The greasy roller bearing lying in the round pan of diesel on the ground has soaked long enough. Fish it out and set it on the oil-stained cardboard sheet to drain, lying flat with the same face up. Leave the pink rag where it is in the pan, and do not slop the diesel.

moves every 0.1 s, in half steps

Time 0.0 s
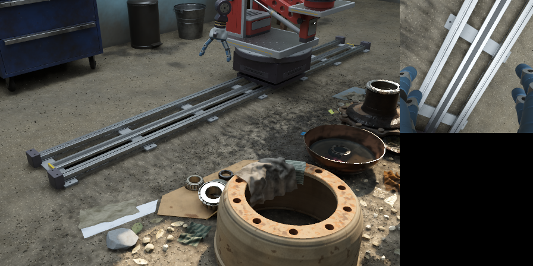C529 R520671774485599492405488528126t518426647i518574647m482574647r482426647e570525793

hold
B500498500
B500494500
B500488500
B500481500
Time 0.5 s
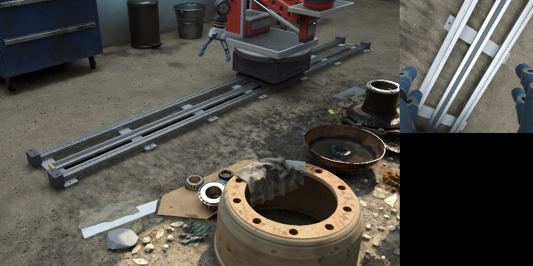C529 R519671773485599491405488528126t518426647i518574647m482574647r482426647e568525792

B500474500
B500467500
B500461500
B500456500
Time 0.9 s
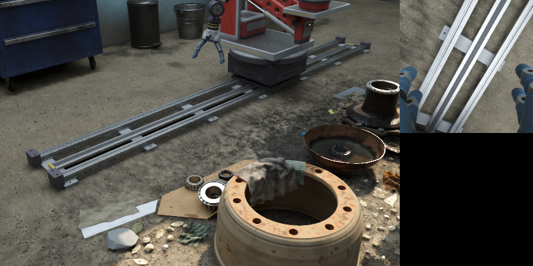C529 R510671764485599491405488528126t518426647i518574647m482574647r482426647e559525784

B500451500
B500446500
B500441500
B500437500
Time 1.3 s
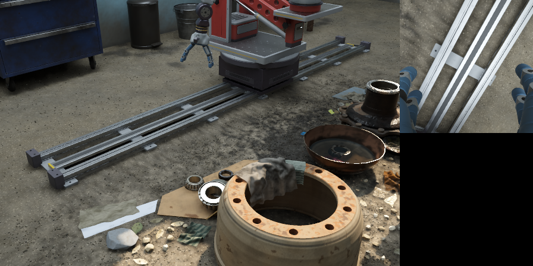C529 R494671750485599491405488528126t518426647i518574647m482574647r482426647e544525769

B500433500
B500429500
B500427500
B500425500
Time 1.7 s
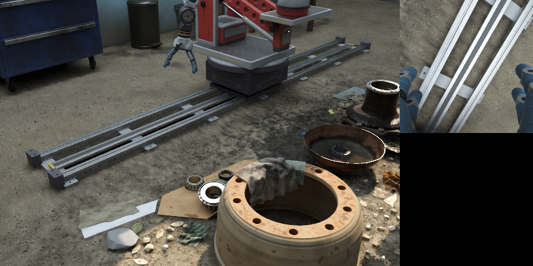C529 R473671731485599492405488528126t518426647i518574647m482574647r482426647e523525750

B500423500
B500421500
B500420500
B500421500
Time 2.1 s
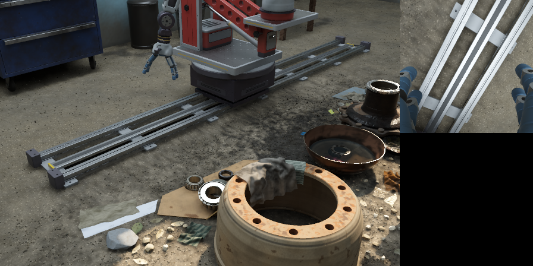C529 R450671709485599492405488528126t518426647i518574647m482574647r482426647e500525729

B500421500
B500422500
B500424500
B500426500
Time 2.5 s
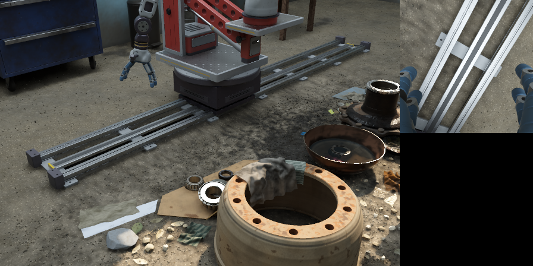C529 R427671688485599492405488528126t518426647i518574647m482574647r482426647e476525707

B500429500
B500431500
B500435500
B500439500
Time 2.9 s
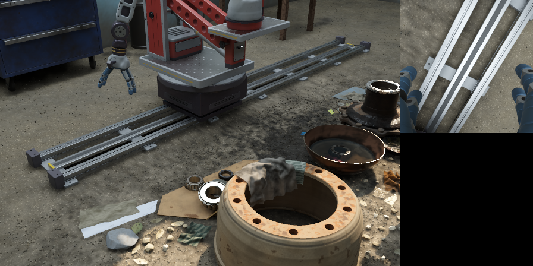C529 R406671669485599492405488528126t518426647i518574647m482574647r482426647e456525688

B500444500
B500449500
B500455500
B500460500
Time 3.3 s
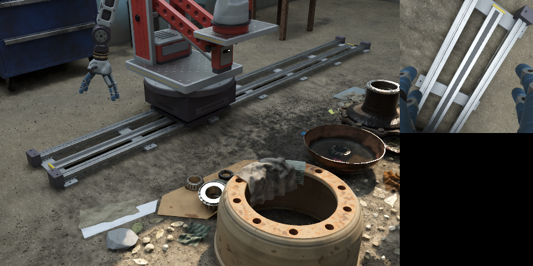C529 R390671655485599492405488528126t518426647i518574647m482574647r482426647e440525674

B500466500
B500472500
B500479500
B500485500
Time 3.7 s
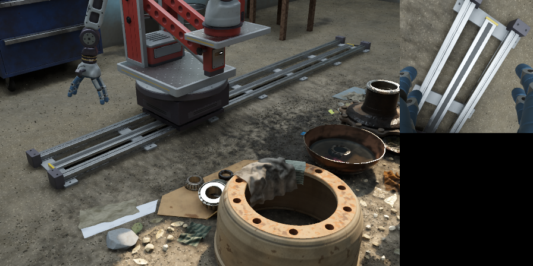C529 R382671647485599492405488528126t518426647i518574647m482574647r482426647e431525666

B500491500
hold
hold
hold
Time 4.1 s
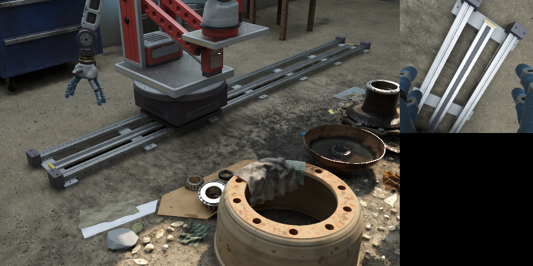C529 R380671645485599492405488528126t518426647i518574647m482574647r482426647e430525664

R517500477499504504500t500503500i500497500m500497500r500503500
R535500452497506509500t500506500i500494500m500494500r500506500
R557498428494508511500t500509500i500491500m500491500r500509500
R566498419492510511500t500511500i500490500m500490500r500510500
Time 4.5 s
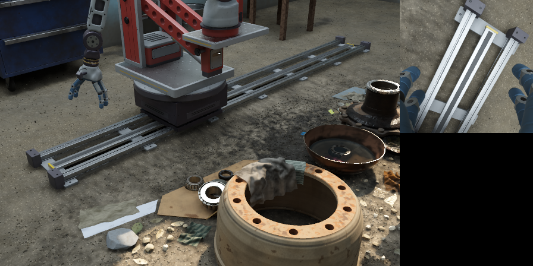C529 R386671637480598490406484531120t518432647i518568647m482568647r482432647e433523658

R575498413490510514500t500509500i500489500m500489500r500511500
R581498412490508514500t500507500i500489500m500489500r500511500
R585498411488504512500t500505500i500489500m500489500r500511500
R588498415487502510500t500505500i500489500m500489500r500511500
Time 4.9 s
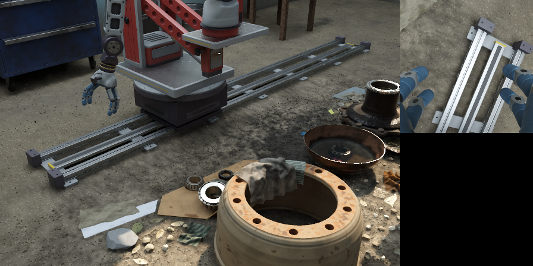C529 R402670620471594485410478538096t518442647i518555647m482555647r482445647e442520643

R591498421487502508500t500506500i500489500m500489500r500511500
R593498424489500508500t500507500i500489500m500489500r500511500
R596500428489498506500t500508500i500489500m500489500r500511500
R598500432487496506500t500509500i500490500m500490500r500510500
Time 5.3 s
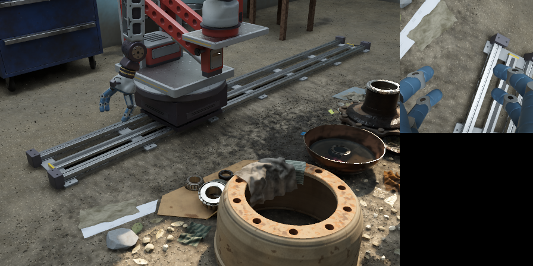C529 R420670604465591478411476540076t518450647i518542647m482542647r482458647e454519629

R601500437487494506500t500509500i500495500m500495500r500505500
R606500443488492504500t500509500i500496500m500496500r500503500
R607500446488490502500t500508500
R608500450488490502500t500507499i500486498m500486498r500514498
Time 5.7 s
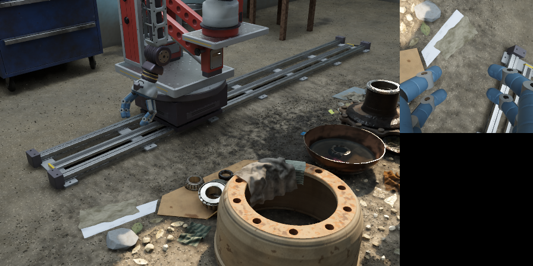C529 R441670592464588469410477538059t518461647i518536647m482536647r482463647e468520617

R610500454490488502500t500501500i500499500m500499500r500501500
R613502460490486502500t500503499i500498499m500498499r500502499
R614502466490484500500t500501500i500506500m500506500r500494500
R615502470492484499500t500501500i500504500m500504500
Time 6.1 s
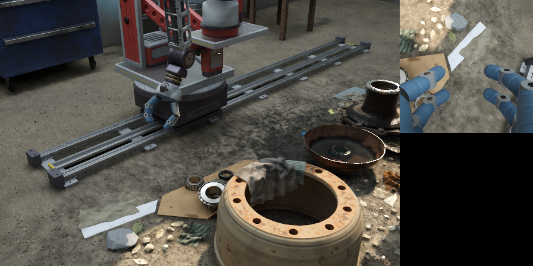C529 R464670583466585459408478531051t518465646i518532646m482532646r482467646e484522607

R615500474492484499500
R618502477492482499500
R617502485493480497500
R618502489493480497500
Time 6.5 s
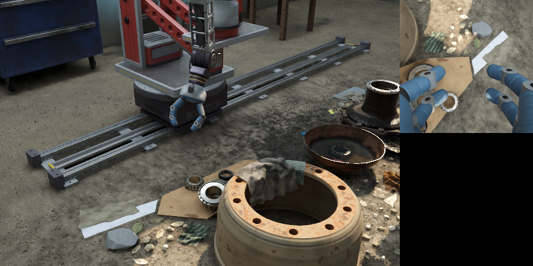C529 R488670579472583451404480521054t518465647i518535646m482535646r482465646e504524600

R619504495493480497500
R620506501495478497500
R618504505496476499500
R617504512498476498500
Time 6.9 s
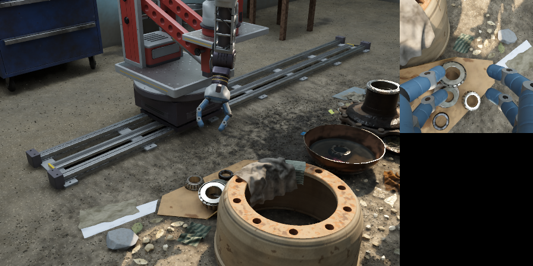C529 R512671579481581445402482507054t518465647i518535646m482535646r482465646e524526597

R618506516497476496500
R617506520497474496500
R614508528498474498500
R613508533500474498500
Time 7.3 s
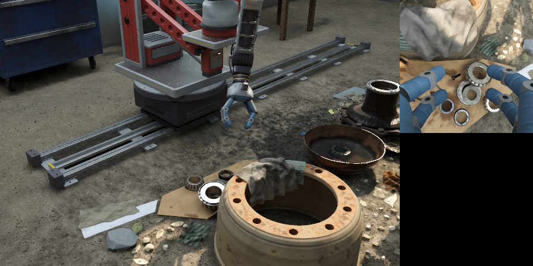C529 R536672583492580441402483490054t518465647i518535646m482535646r482465646e546529599

R611510537500472498500
R610510541500472498500
R609514547500472498500
R606514552502472498500
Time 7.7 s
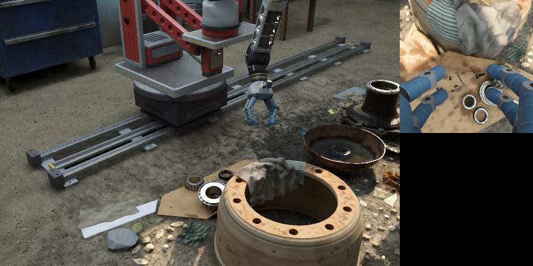C529 R559674591504580441406484471054t518465647i518535646m482535646r482465646e567532606

R602516557502470498500
R601516561500470498500
R598520565500470500500
R594522568502470500500
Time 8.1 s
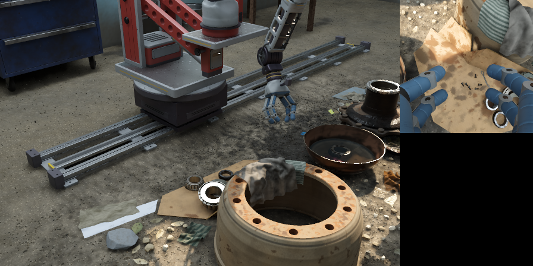C529 R579677603516580443413484453054t518465647i518535646m482535646r482465646e587536617

R590526571502470500500
R589530573502470500500
R585534576500470500500
R581538576500470500500
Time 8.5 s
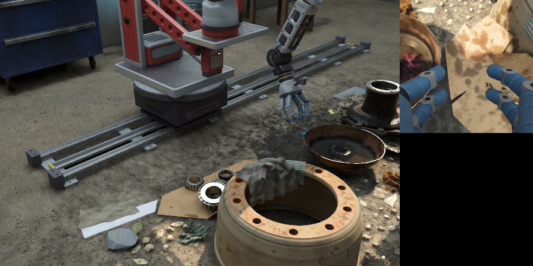C529 R597683618527581448425484436054t518465647i518535646m482535646r482465646e604543632

R577542577500470498500
R575548577502470498500
R572558573500472498500
R571566566499476496500
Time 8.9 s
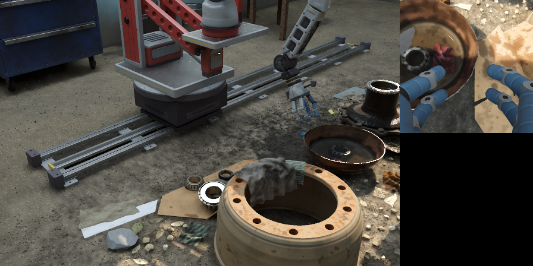C529 R613693634538581455439485422054t518465647i518535646m482535646r482465646e616553649

R566572556499480496500
R560574545499484494500
R547566529499488494500
R533554517499492494500
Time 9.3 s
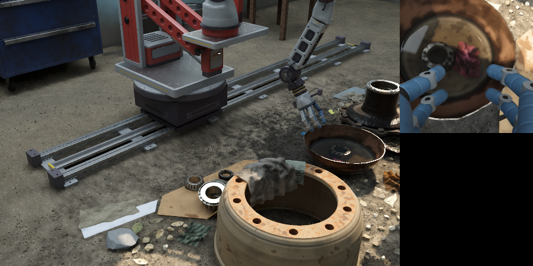C529 R625707643546579459448486416054t518465647i518535646m482535646r482465646e622567660

R519530507
hold
hold
hold
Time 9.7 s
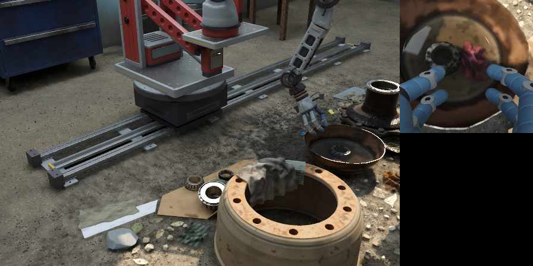C529 R628711644548578459450486415054t518465647i518535646m482535646r482465646e623571661

hold
R517506491
R537514480498502500500
R556524471498502502500
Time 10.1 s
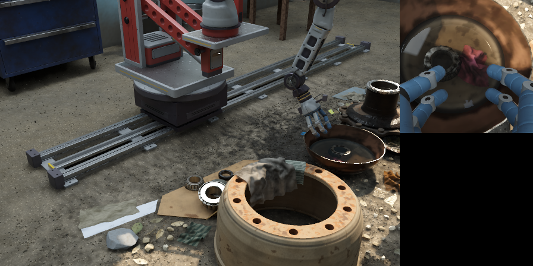C529 R632713642547578458449486415054t518465647i518535646m482535646r482465646e623572661

R564532468498504502500
R573542462496504503500
R573550462496506503500
R562558468496506503500
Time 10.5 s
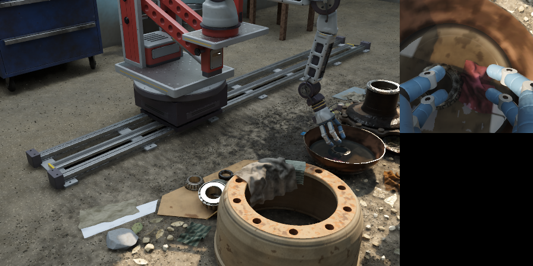C529 R647722634544578455446483417054t518465647i518535646m482535646r482465646e622577661

R543562479496506503500
R523558490
R507548495498502500500
R494532489
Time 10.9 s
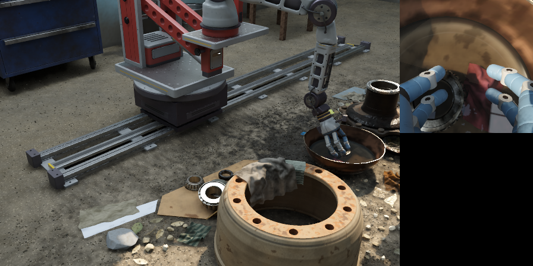C529 R651733632542577453445481419054t518465647i518535646m482535646r482465646e621589662

R489518482
R488506476
R486502476
R486500474
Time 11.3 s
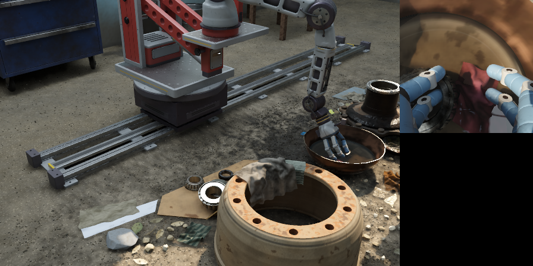C529 R648734628543577453445481419054t518465647i518535646m482535646r482458646e619591659

R486498474502500500500r500506500
R493492483509496494500r500510500
R501486494518492489500r500514500
R511484504524490484500r500514500
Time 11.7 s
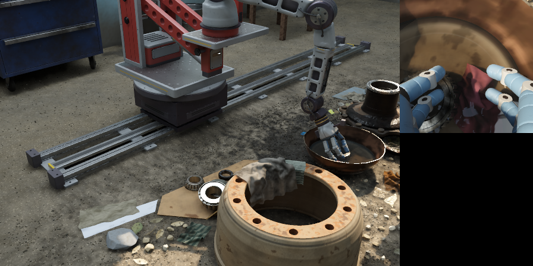C529 R648733626548579461447491416054t518465647i518535646m482535646r482461647e617589652

R516486512528490483500r500512499
R520490513528488483500r500509499
R520494513528488483500r500499500
R514498510528488483500r500495500
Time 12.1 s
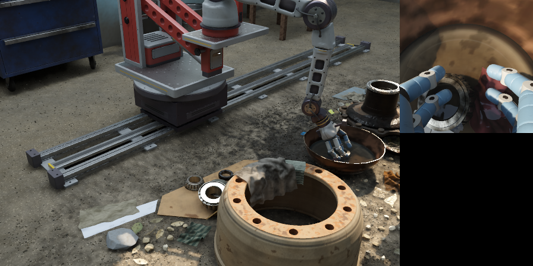C529 R652731629559578480453513412054t518465647i518535646m482535646r482470646e613587643

R507502505526488486500r500494501
R502514500517492491500
R500526500r500498500
R500532502
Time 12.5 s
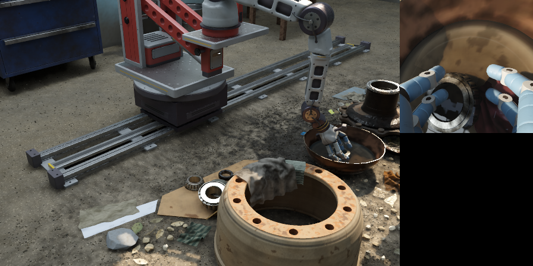C529 R653735629564577491458524412054t518465647i518535646m482535646r482465647e609591638

R498530500
R500524500
R500520500t500498500i500502500m500502500r500498500
Rt500495500i500505500m500505500r500495500
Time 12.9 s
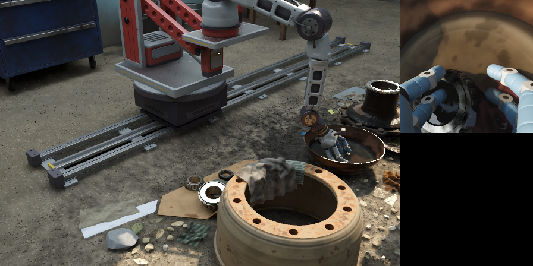C529 R653739629564576490458524412056t518464647i518536646m482535646r482464646e608596639

Rt500492500i500508500m500508500r500492500
R500502500t500494500m500509500
Ri500504500m500509500
Rm500509501
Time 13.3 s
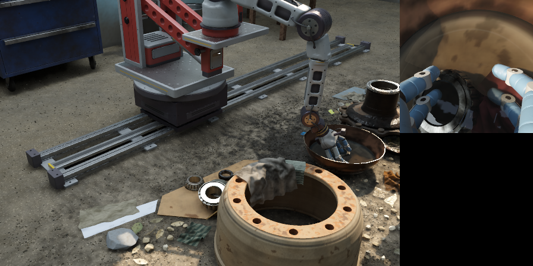C529 R653739629564577490458524412069t518457647i518543646m482538646r482457646e608597639

Ri500501500m500510501
Rt500496500i500504500m500514501r500496500
Rt500492500i500508500m500520500r500493500
Rm500522499r500493500
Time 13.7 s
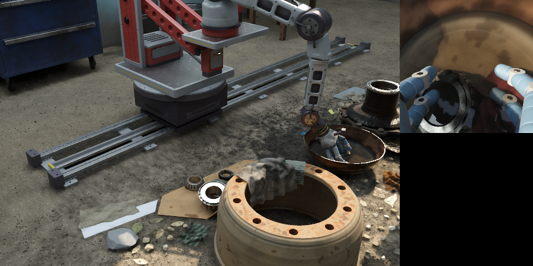C529 R653739629564577490458523412079t518452647i518547647m482543646r482453646e608596639

Rm500522499
R498506500502500500500m500521498
Rm500519498
Rm500519498
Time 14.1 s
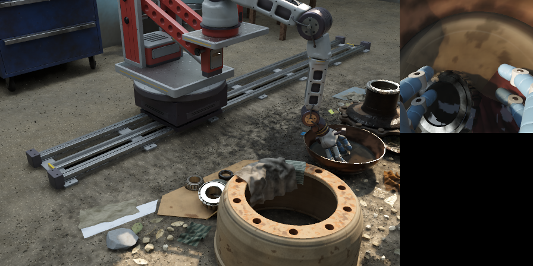C529 R653738629564577490458523412085t518449647i518550647m482550646r482450646e608596639

hold
Rt500497500i500504500m500521498r500496500
Rt500493500i500507500m500525497r500493500
Rt500493500i500507500m500527496r500493500
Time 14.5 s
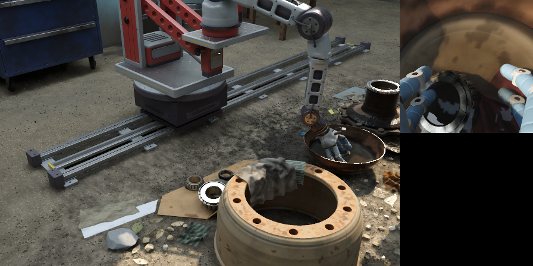C529 R653738629563577490458523412093t518445647i518554647m482554647r482448647e608596639

Rm500526496r500492500
Rm500525495r500492500
Rr500491500
Rr500491499
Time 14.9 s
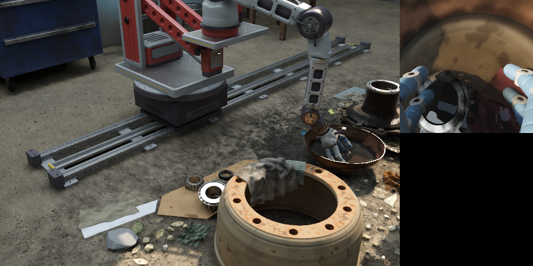C529 R653738629563577489458522412099t518442647i518557647m482560647r482445647e608595639

Ri500501500r500491499
Rt500496500i500504500m500523493r500488498
Rt500493500i500508500m500527492r500483497
Rt500492500i500508500m500528491r500481497
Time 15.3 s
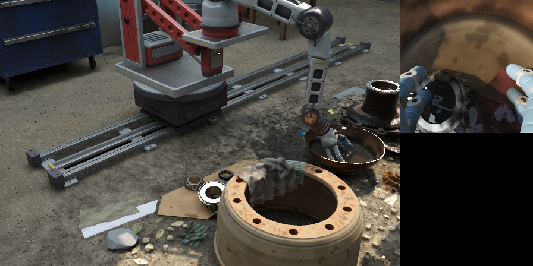C529 R653738629563577489458521412109t518437647i518562647m482568646r482440647e608595639

Rt500495500r500482496
Rr500483496
Rm500516493r500485495
Rm500514494
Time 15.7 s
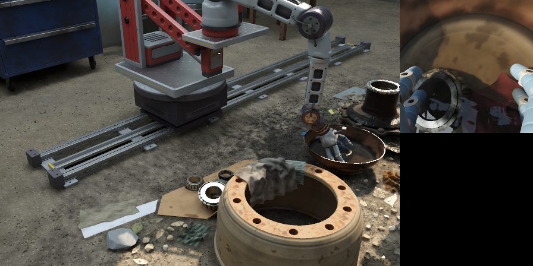C529 R653738629563577489459521411116t518434647i518566647m482573645r482433647e608595639

Rm500513495
Rm500512495
Rm500511496
Rm500510496r500490496
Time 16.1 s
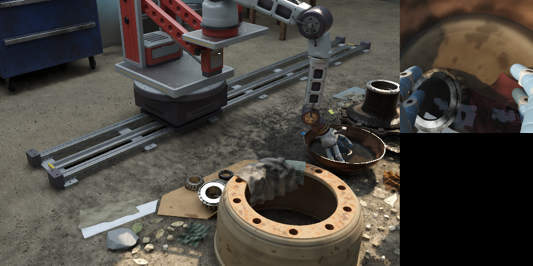C529 R653738629563577489458521411116t518434647i518566647m482572645r482432646e608595639

Rm500508497
Rm500507497r500491496
R498506500502500500500r500492497
R498494498494500503500m500505498
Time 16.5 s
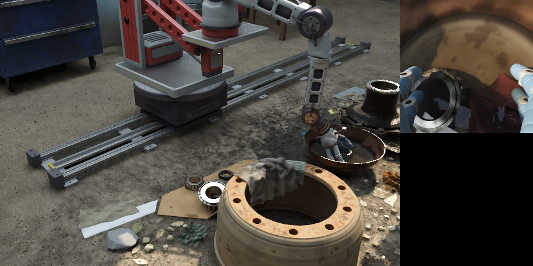C529 R653738629562578488458519411116t518434647i518566647m482572645r482430646e609595640

R500484498487502506500t500502500i500497500m500497501r500503500
R500480500481508507500t500503501i500495502m500489504r500508503
R497484505479510509500t500512502i500480503m500473506r500525505
R493488507480514511500t500526502i500460500m500456503r500543502
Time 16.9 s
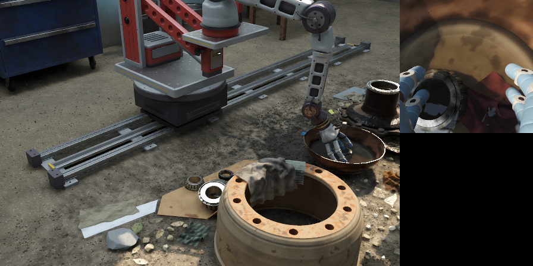C529 R652735629556579475453505412098t518441648i518555649m482559649r482442649e613591645

R495488505480516511500t500496499i500504498m500502499r500498499
R493492507478516514500t500491498i500512497m500511497r500489497
R493494507480514513500t500488498i500518498m500517497r500483498
R493496507483514511500t500501499i500503498m500503498r500498498
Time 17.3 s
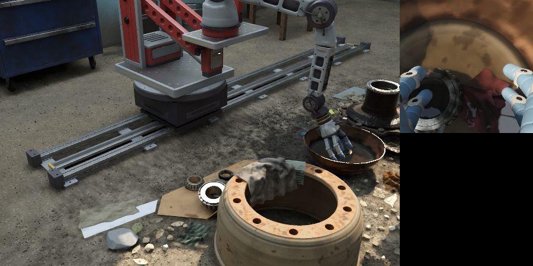C529 R650733630546578458445489417103t518439647i518557647m482559647r482442647e618589656

R495498505487514508500t500507499i500497499m500495499r500502499
R496500503489514508500t500508499i500496499m500496499r500503499
R498502502493510505500t500507500i500495500m500496500r500504500
R498504500t500503500i500495500m500495500r500505500
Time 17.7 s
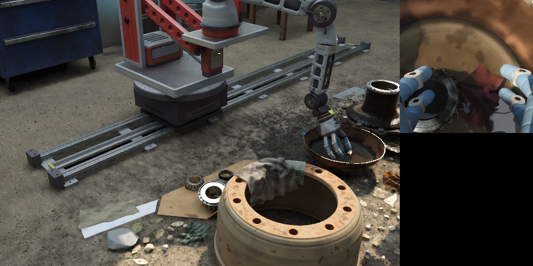C529 R650733630539577450439481423089t518448647i518552646m482554647r482446647e621590662

R498504498t500504500i500494500m500495500r500505500
R499504496t500501500m500495500r500505500
R499504494t500504500i500495500m500495500r500505500
R497504494t500502500i500496500m500495500r500505500
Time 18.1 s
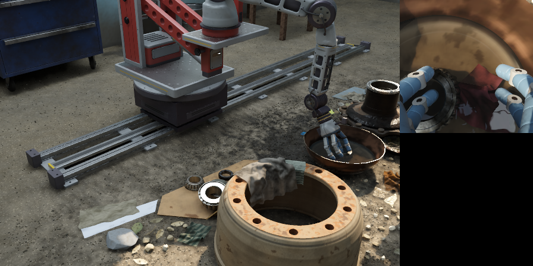C529 R649734629539577450439481423080t518451647i518547646m482549647r482452647e620591662

R497502492t500505500i500494500m500495500r500505500
R494502489t500507500m500495500r500505500
R491502483t500510500i500495500m500495500r500505500
R489502482i500495500m500495500r500501500
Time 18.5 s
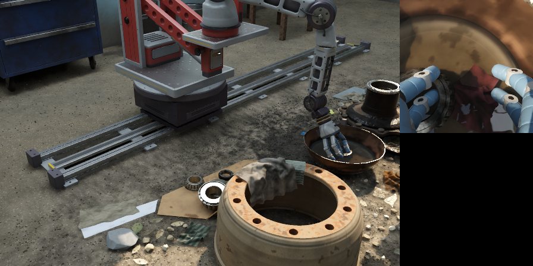C529 R648734627539577450439481423066t518459647i518541646m482543647r482453646e620591660

R489502480t500504500i500495500m500495500r500501500
R487502480t500504500i500495500m500495500r500501500
R489502483m500495500r500501500
R492502489t500507499i500491499m500491499r500513501
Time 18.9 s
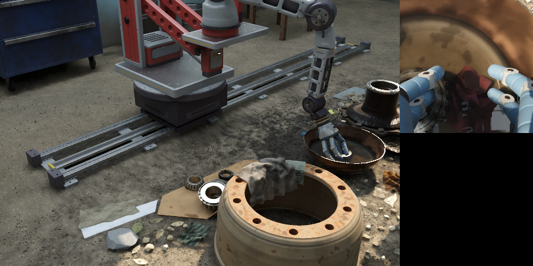C529 R646734624539577450439482423056t518464647i518536646m482537647r482448646e618591656

Rt500518496i500475494m500475494r500531497
Rt500529491i500460485m500460486r500549490
Rt500495501i500507501m500505501r500515500
Rr500504501
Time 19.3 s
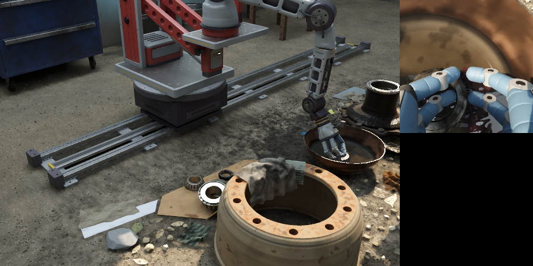C529 R646735623539577450439481423020t518479644i518515642m482516642r482476644e618591656

Rr500488504
Rr500492501
Rr500496500
hold
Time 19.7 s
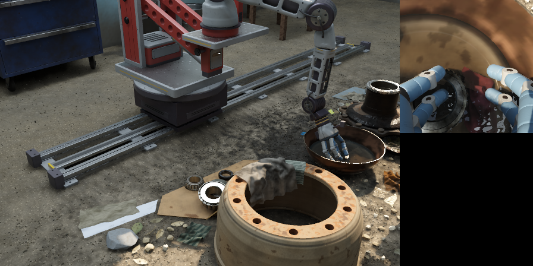C529 R646734623539577450439481423055t518465647i518535646m482535646r482465646e618591656

hold
R502496500506498497500
R504488501517494489500
R508484501524492484500
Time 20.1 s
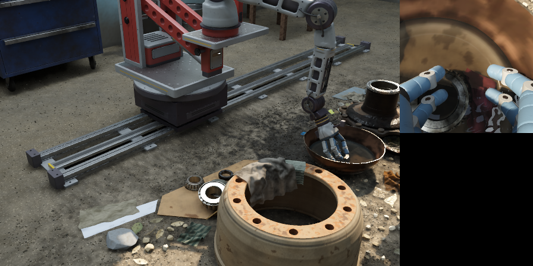C529 R646733624544578456440489421055t518465647i518536646m482535646r482465646e617590653

R510486500525492482500
R511490502525492482500
R511494502525490482500
R508498501525490482500
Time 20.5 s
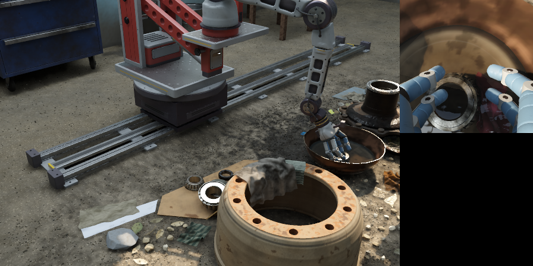C529 R649731625556579473445511417055t518465647i518536646m482535646r482465646e613587644

R504500497525490482500
R499508496520492487500
R498522498511496492500
R500530500
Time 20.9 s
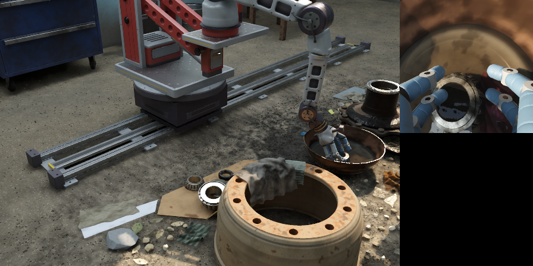C529 R649734625563576484449524417055t518465647i518536646m482535646r482465646e608590636

R500532500
R500526500
R498522502m500501500
R502514500t500496500i500504500m500504500r500496500
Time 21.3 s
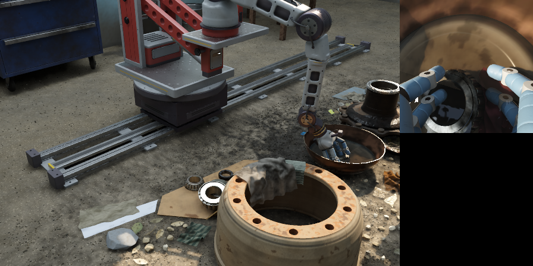C529 R649739625563576484449524417055t518465647i518536646m482535646r482465646e606596637

Rt500493500i500507500m500508500r500492500
Rt500493500m500509500r500493500
Rm500511500
Rm500511501r500497500
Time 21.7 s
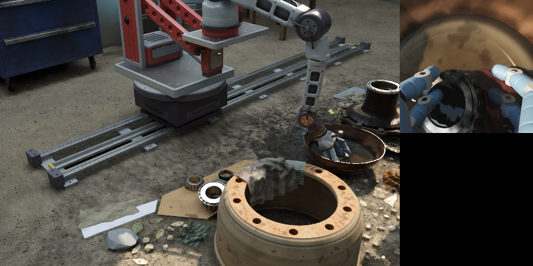C529 R650739624563576484450524417068t518457647i518542646m482539646r482460646e606597637

Rt500501500i500500501r500498500
R498504502t500498500i500503500m500513501r500494500
R501504504t500494500i500506500m500518500r500489500
R501504506500500502500t500490500i500509500m500523499r500484500
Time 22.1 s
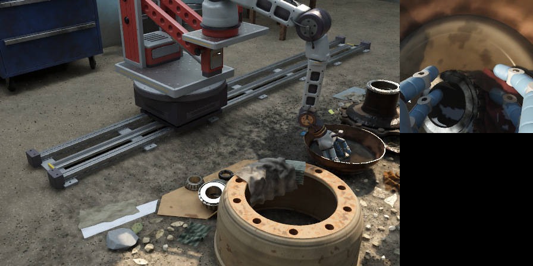C529 R650739625563576484449524417075t518454647i518546646m482542646r482458647e606596637

R503504508t500489500i500511500m500528498r500478499
R501506508t500489500i500512500m500532496r500473497
R501508508500500500500t500489500i500512500m500534495r500469496
R501510508t500488500i500512500m500537492r500468494
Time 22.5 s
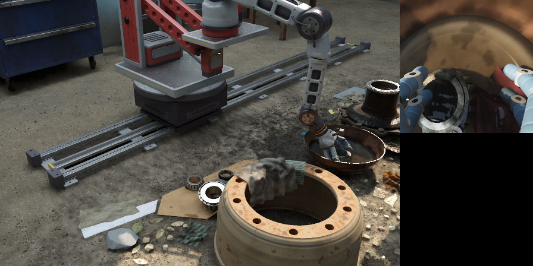C529 R651738626562577483450522416103t518440647i518559647m482557647r482440647e608595638

R502512510m500535491r500472493
R501514508502502500500m500531490r500477492
R501514508t500499500
R501514506
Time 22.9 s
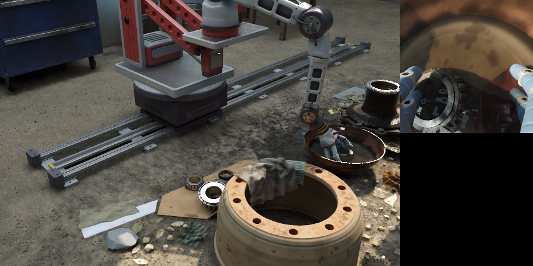C529 R652738627561577481449520416116t518434647i518566647m482570646r482426645e609595641

R499514506r500488495
R499514508504500497500m500519492r500492496
R499512508m500517493r500494498
R499512508m500514493r500497498
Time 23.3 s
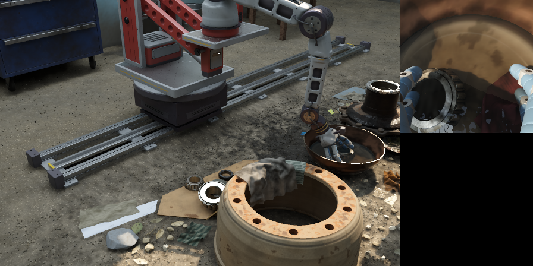C529 R653738628561577481450519416116t518434647i518566647m482575645r482424644e610595642

R497512507m500511495r500498499
R497512507504502499500m500508496r500501500
R497512507t500499500i500503500
R497512507t500498500m500504498r500501501
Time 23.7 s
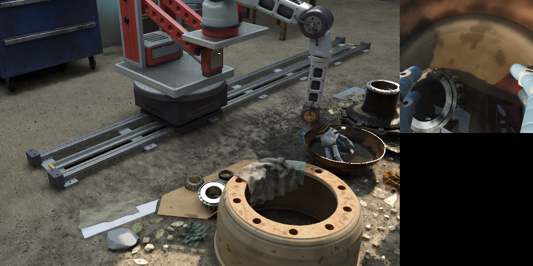C529 R653739629561577481450519416118t518433647i518567647m482579643r482426644e611596643

Ri500502500m500501499r500502501
Rm500499501r500502501
Rm500496502r500503501
Rm500494503r500504502
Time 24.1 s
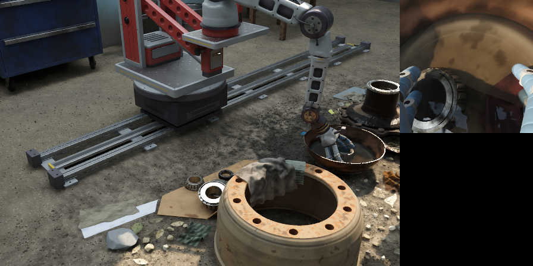C529 R653739629561577480450518416121t518432647i518568647m482579643r482428645e611596644

Rm500492503r500504501
Rm500490504r500503501
R495502505t500499500i500501500m500490504r500500501
R495480505m500488505r500499500
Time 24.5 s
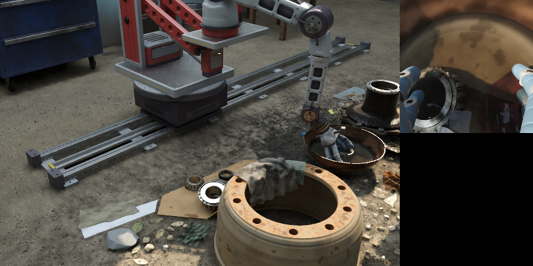C529 R652738630560578481449518416122t518431647i518569647m482575644r482431647e611595644

R496456503504500497500t500501500i500498500m500489504r500503500
R502450500496488501500t500505500i500494500m500492501r500507500
R500464502491476506500t500508500i500491500m500492500r500510500
R500476502487470508500t500510500i500489500m500491500r500511500
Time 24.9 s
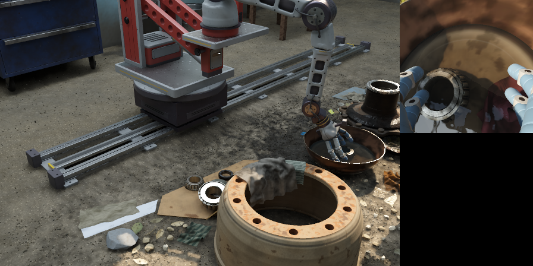C529 R653730630561578484458514410109t518437647i518562647m482563647r482439647e612587642

R500480500483466511500t500509500i500489500m500490500r500511500
R498484502482466511500t500507500i500489500m500489500r500511500
R499486504482466511500t500505500i500489500m500489500r500511500
R499490506483464511500t500505500i500489500m500489500r500511500
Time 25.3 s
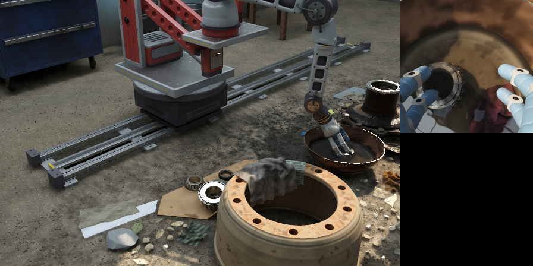C529 R652727631558581488480500402087t518446647i518549647m482550647r482451647e612582640

R501490504483464511500t500506500i500488500m500489500r500512500
R501490504483466511500t500508500i500488500m500489500r500512500
R499492506482466511500t500509500i500488500m500489500r500512500
R499494508482466511500t500509500i500495500m500490500r500505500
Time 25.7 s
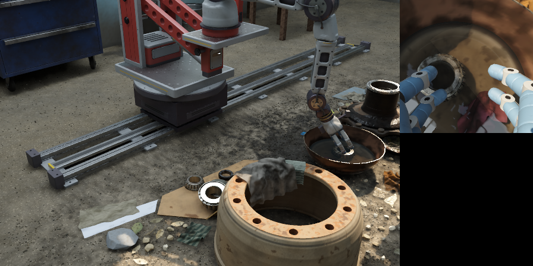C529 R652725632554584492505487401064t518455647i518536647m482538647r482465647e612579640

R499496508483466511500t500509500i500495500m500495500r500505500
R500496510483464511500t500509500m500496500
R500496510482464511500t500505500
R498498511482466511500t500505500
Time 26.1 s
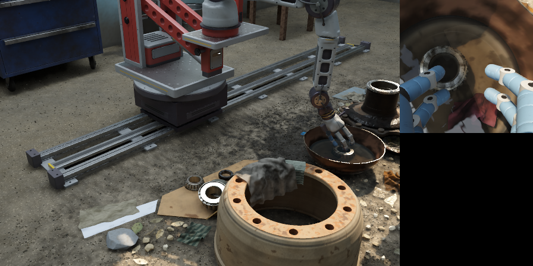C529 R652724634550587494531476408052t518464647i518533647m482533647r482468647e613576641

R498500511483466511500t500503499i500494499m500494499r500505499
R498500512483466511500t500509498i500486497m500486497r500513497
R500500514481466509500t500502500i500498500m500498500r500501500
R498502514481466509500i500504501m500504501r500496501
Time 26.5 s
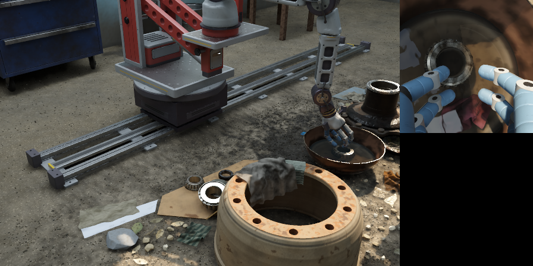C529 R651725637545589495553469421039t518470646i518525646m482526646r482474646e615574644

R498504514483464511500m500508501
R498504514483466511500
R499504516482466511500i500502500
R497506517482466511500
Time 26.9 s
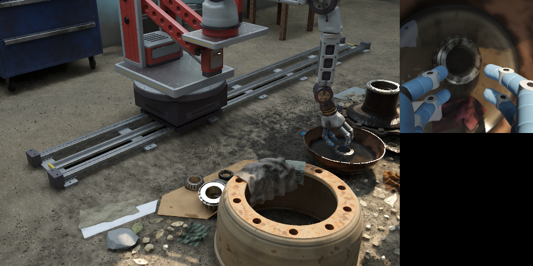C529 R651726640540592494573465441047t518468647i518532647m482532646r482468647e617574647

R497508517482466511500
R497510517483466511500
R499510518483466511500
R498510514485470508500
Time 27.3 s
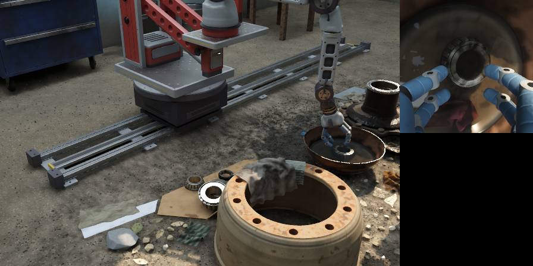C529 R650727643534594492587465465047t518468647i518532647m482532646r482468647e619574651

R498508512487476508500
R499504506493486505500
hold
hold
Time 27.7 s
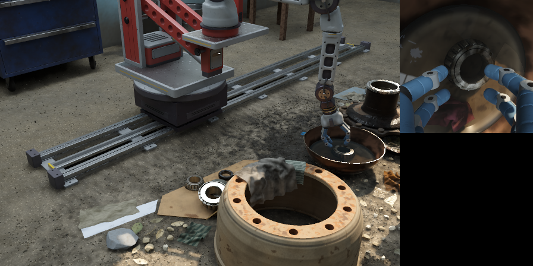C529 R650728644533594491590466474047t518468647i518532647m482532646r482468647e620575654

R500516500
R500530502
R501540504
R503538504
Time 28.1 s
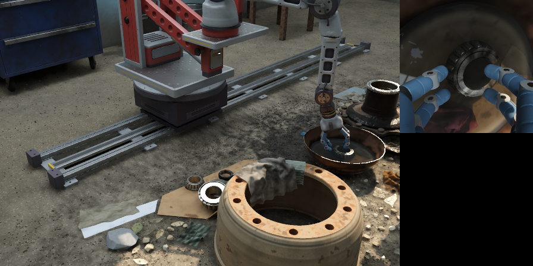C529 R650734644532594491590466474047t518468647i518532647m482532646r482468647e619580654

R500532502
R500524502
R498516502
R498512500t500502500i500498500m500498500r500502500
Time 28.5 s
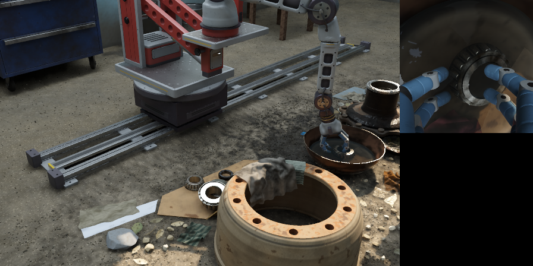C529 R650739645533594491590466474047t518468647i518532647m482532646r482468647e619585655

R496508501t500505500i500495500m500495500r500506500
R494506501t500505500
R496504503t500505500i500495500m500495500r500506500
R498504500t500505500i500495500m500495500r500506500
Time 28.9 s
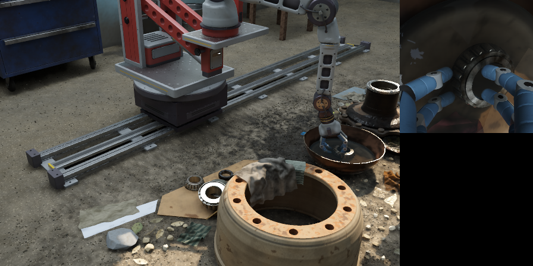C529 R649740645533594491590466474037t518474647i518527647m482528647r482475647e619587655

R500504500t500505500i500495500m500495500r500506500
R500504500t500505500i500495500m500495500r500506500
R500504500t500502500i500495500m500495500r500506500
R500504500t500499500i500494500m500495500r500501500
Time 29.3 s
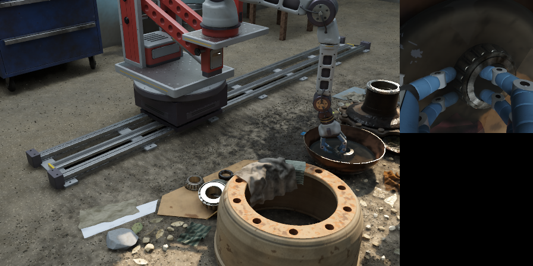C529 R649740645532594491590466474028t518478647i518523647m482525647r482479647e619587655

Rt500499500i500499500m500494500
R502504500m500493499r500500499
Rm500493499
Ri500500499m500493499
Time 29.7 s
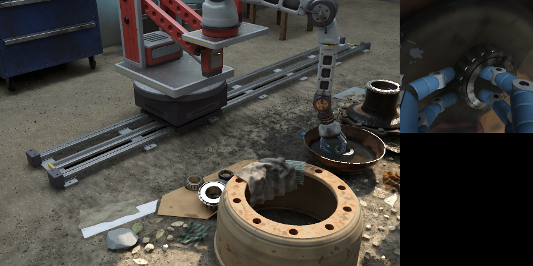C529 R649741645532594491590466474029t518477647i518522647m482522647r482478647e618587655

Rt500507498i500489496m500489496r500510497
Rt500520492i500471487m500471487r500529488
Rt500531484i500456475m500456474r500543475
R500502498500500498500t500533482i500454470m500453469r500547470
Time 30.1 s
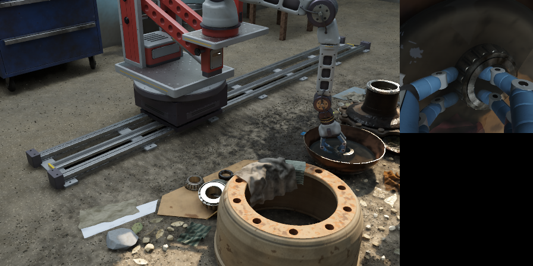C529 R649741645532594491591467474022t519482645i518519646m482520647r482479646e618588655

Ri500454471
R500502500t499530484m500454470r500546471
hold
hold
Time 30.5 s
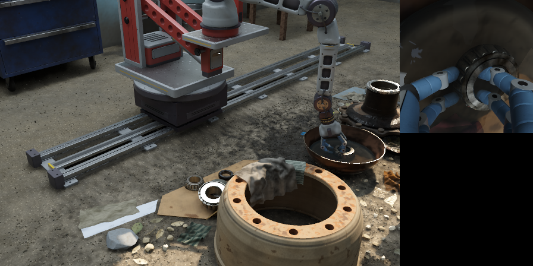C529 R649741645532594491591467474020t519483645i518519646m482520646r482480646e618587655

hold
R496496503
R496486503
R498476500
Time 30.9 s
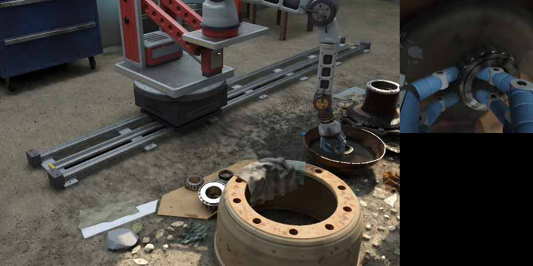C529 R649740645532594491591467474019t519483645i518518646m482517646r482480646e619586655

R502464500t499527486i500459475m500459474r500542475
R504450497t499530484i500456471m500456470r500545471
R502434500
R500428498
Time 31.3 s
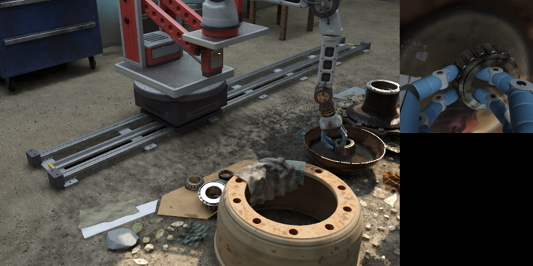C529 R649730645532594491591467474019t520483645i518517646m482517646r482480646e620578654

R500422498
R498422498
R497422496
R495428495
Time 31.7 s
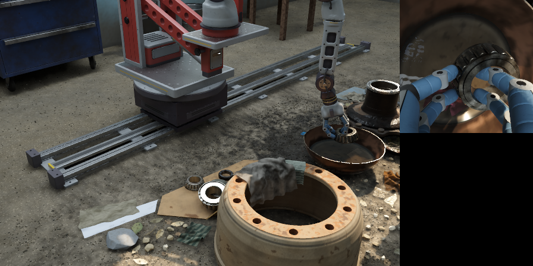C529 R648716644532594491591467474019t520483645i518517646m482517646r482480646e620564654

R493436493
R490446489
R488456486
R492472489
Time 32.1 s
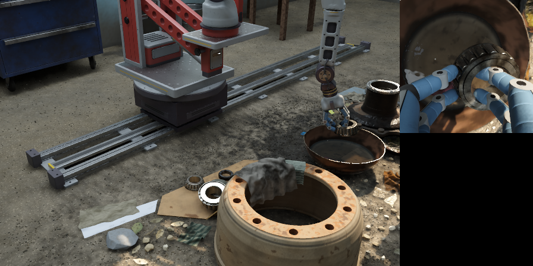C529 R646707642532594491591467474019t520483645i518517646m482517646r482480646e618554652

hold
hold
hold
hold
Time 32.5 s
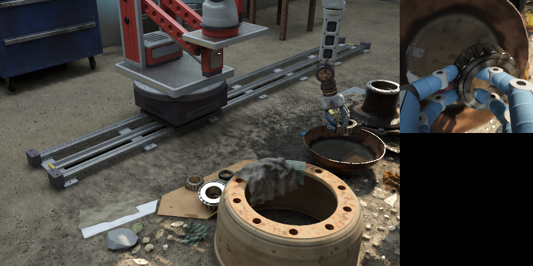C529 R647706642532594491591467474019t520483645i518517646m482517646r482480646e618553652

hold
R498494500499500496500
hold
hold
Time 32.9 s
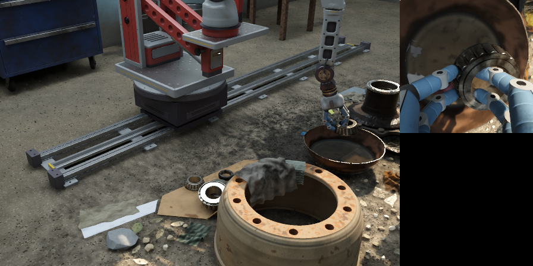C529 R646706642533594491590466474019t520483645i518517646m482517646r482480646e618553651

hold
R488488490
R476484476498500498500
R464480463498502500500
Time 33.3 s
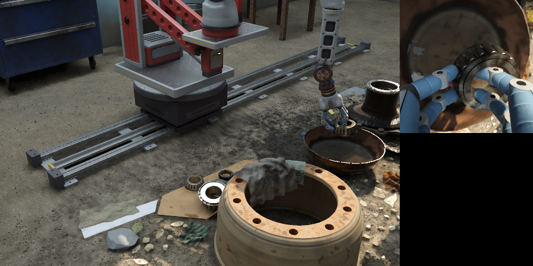C529 R643705639532594490591466474019t520483645i518517646m482517646r482480646e616552649

R457480456500502502500
R449478449500502502500
R440478443500502502500
R433480436500502502500
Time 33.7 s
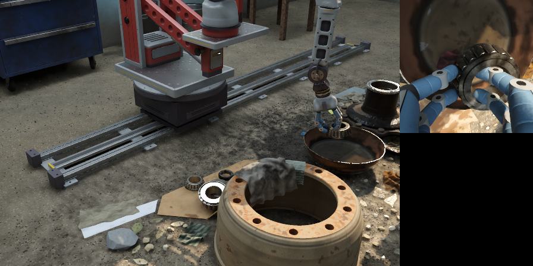C529 R633702629529595491591469472019t520483645i518517646m482517646r482480646e610548639

R428482428501502504500
R421486425499502504500
R421490422499502504500
R419498422501502504500
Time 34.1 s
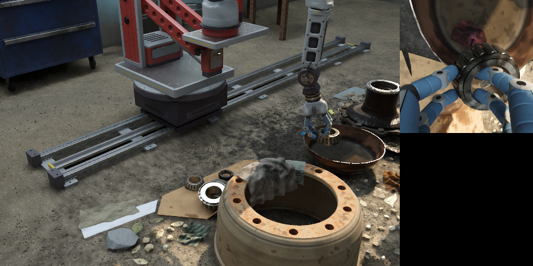C529 R617701613525596491592473471019t520483645i518517646m482517646r482480646e599546625

R421504422501502504500
R421516423499502504500
R425530425499502504500
R433548436501502504500
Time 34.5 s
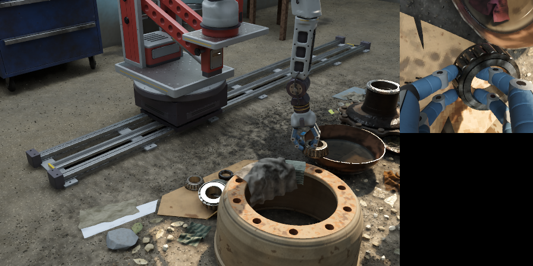C529 R602707598521597491593478470019t520483645i518517646m482517646r482480646e585550611

R444562444501504504500
R461574462499502504500
R476578474
R488574486
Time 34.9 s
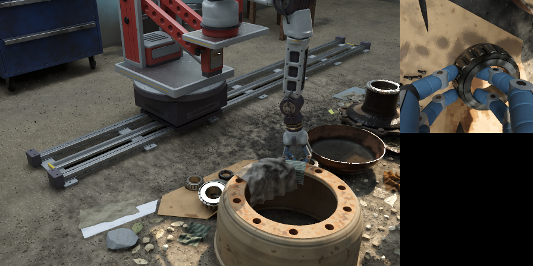C529 R594723591517598491593481469019t520483645i518517646m482517646r482480646e578565605

R493566493
R498554498
R500544500
R502534498
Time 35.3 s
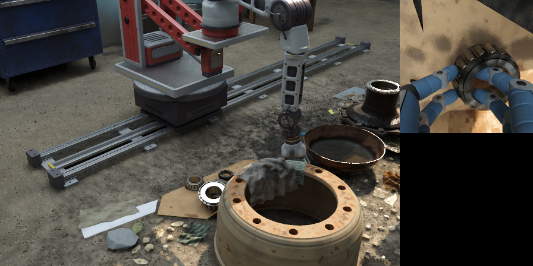C529 R593735590517598491593481469019t520483645i518517646m482517646r482480646e577578605

R500526500
R500516500
R500508500
R502504500
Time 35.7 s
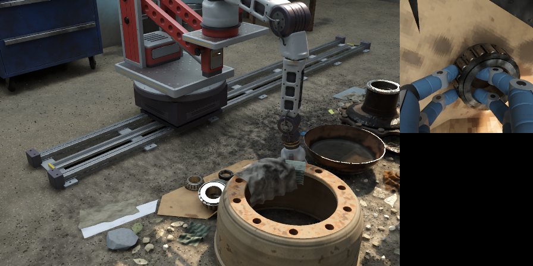C529 R594739590517598491593481469019t520483645i518517646m482517646r482480646e577583605

R500502500
hold
hold
hold
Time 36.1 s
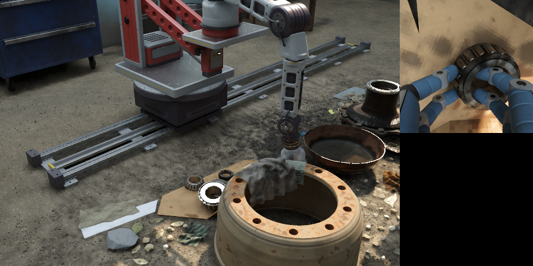C529 R594740590517598491593481469019t520483645i518517646m482517646r482481646e577584605

R502502498500500500500t499521491i500469484m500469484r500532484
Rt500505498i500492497m500492497r500508497
R500502500t500499500i500500501m500499500r500499500
Ri500501500m500501500
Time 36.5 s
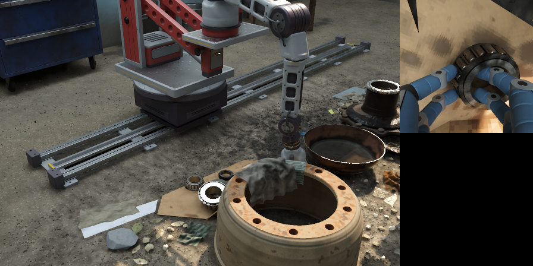C529 R594740590517598492593481469022t520481645i518519646m482519647r482480646e577584605

Rt499500500r500499500
R500502500t500499500i500500499m500500499r500499500
Rt500497500i500502499m500503499r500496500
Rt500496500i500503499m500503499r500495500
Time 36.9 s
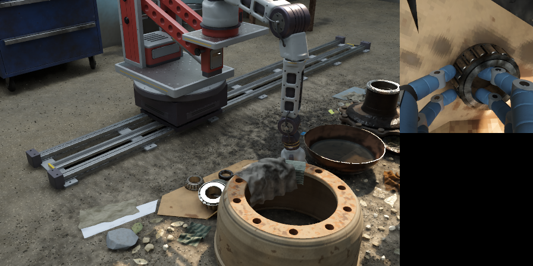C529 R594740590517598491593481469027t520479645i518521646m482521646r482477646e576585605

Rm500504500r500496500
Rt500499500i500502500m500503500r500499500
R500496500t500501500
R500486500t500502500
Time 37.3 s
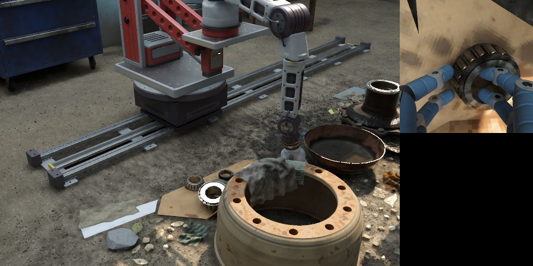C529 R594740590517598491593481469030t520477645i518523646m482524646r482475646e576584605

R500470500m500499500
R500456500
R498442500
R498428500t499498500i500502500m500502500
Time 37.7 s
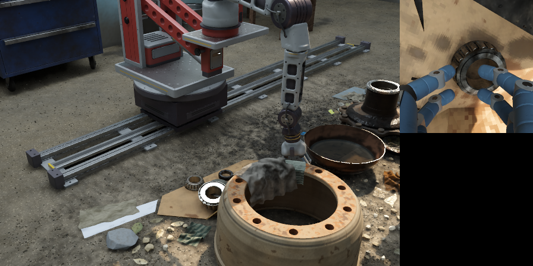C529 R594730590518598491593480469029t520478645i518524646m482523646r482475646e577576604

R494416503t499495501i500504501m500504500r500498500
R487408506t499491501i500507501m500508500r500494500
R477408508t500489501i500510500m500510500r500490500
R467420511t500488500i500511500m500512500r500488500
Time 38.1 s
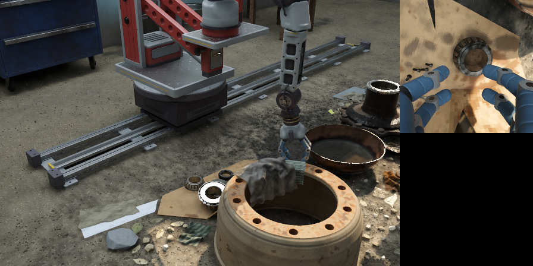C529 R590712591518598491593480469047t519469646i518531646m482531646r482469646e576558604

R462436514t500488500i500512500m500512500r500488500
R462452514t500488500i500512500m500512500r500488500
R467466511t500489500i500512500m500511500r500489500
R481484507m500508500
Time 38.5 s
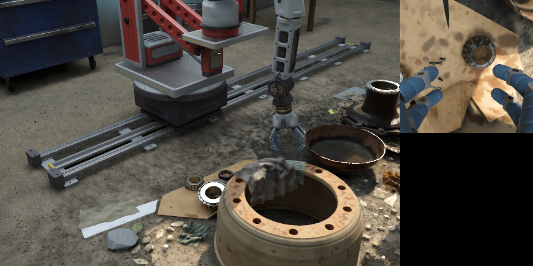C529 R583703594518598491593480469074t519454646i518545646m482545646r482455646e570547603

Rr500495500
hold
hold
hold
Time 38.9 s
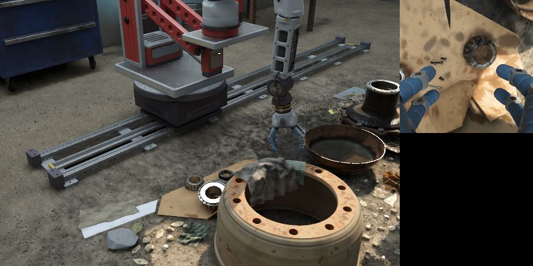C529 R583703594518598491593481469079t519452646i518548646m482548646r482452646e570546603

hold
hold
hold
hold
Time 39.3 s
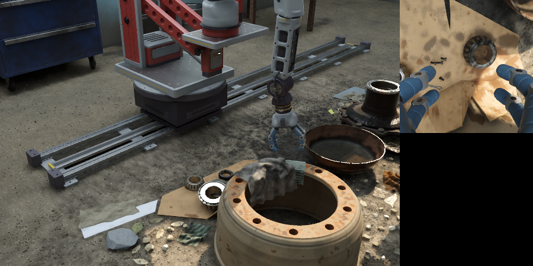C529 R583703594518598491593481469079t519452646i518548646m482548646r482452646e570547603

hold
hold
hold
hold
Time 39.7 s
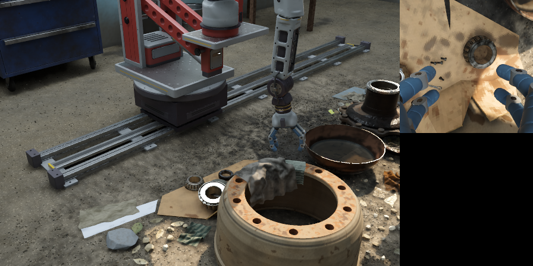C529 R583703594517598491593481469079t519452646i518548646m482548646r482452646e570547603

hold
hold
hold
hold
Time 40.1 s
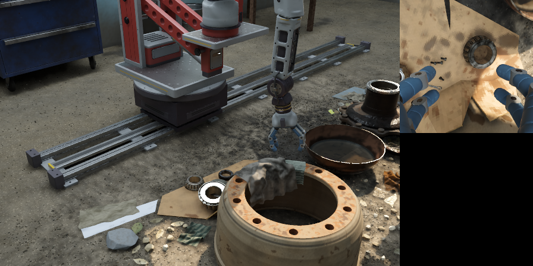C529 R583703594517598491593481469079t519452646i518548646m482548646r482452646e570547603

done
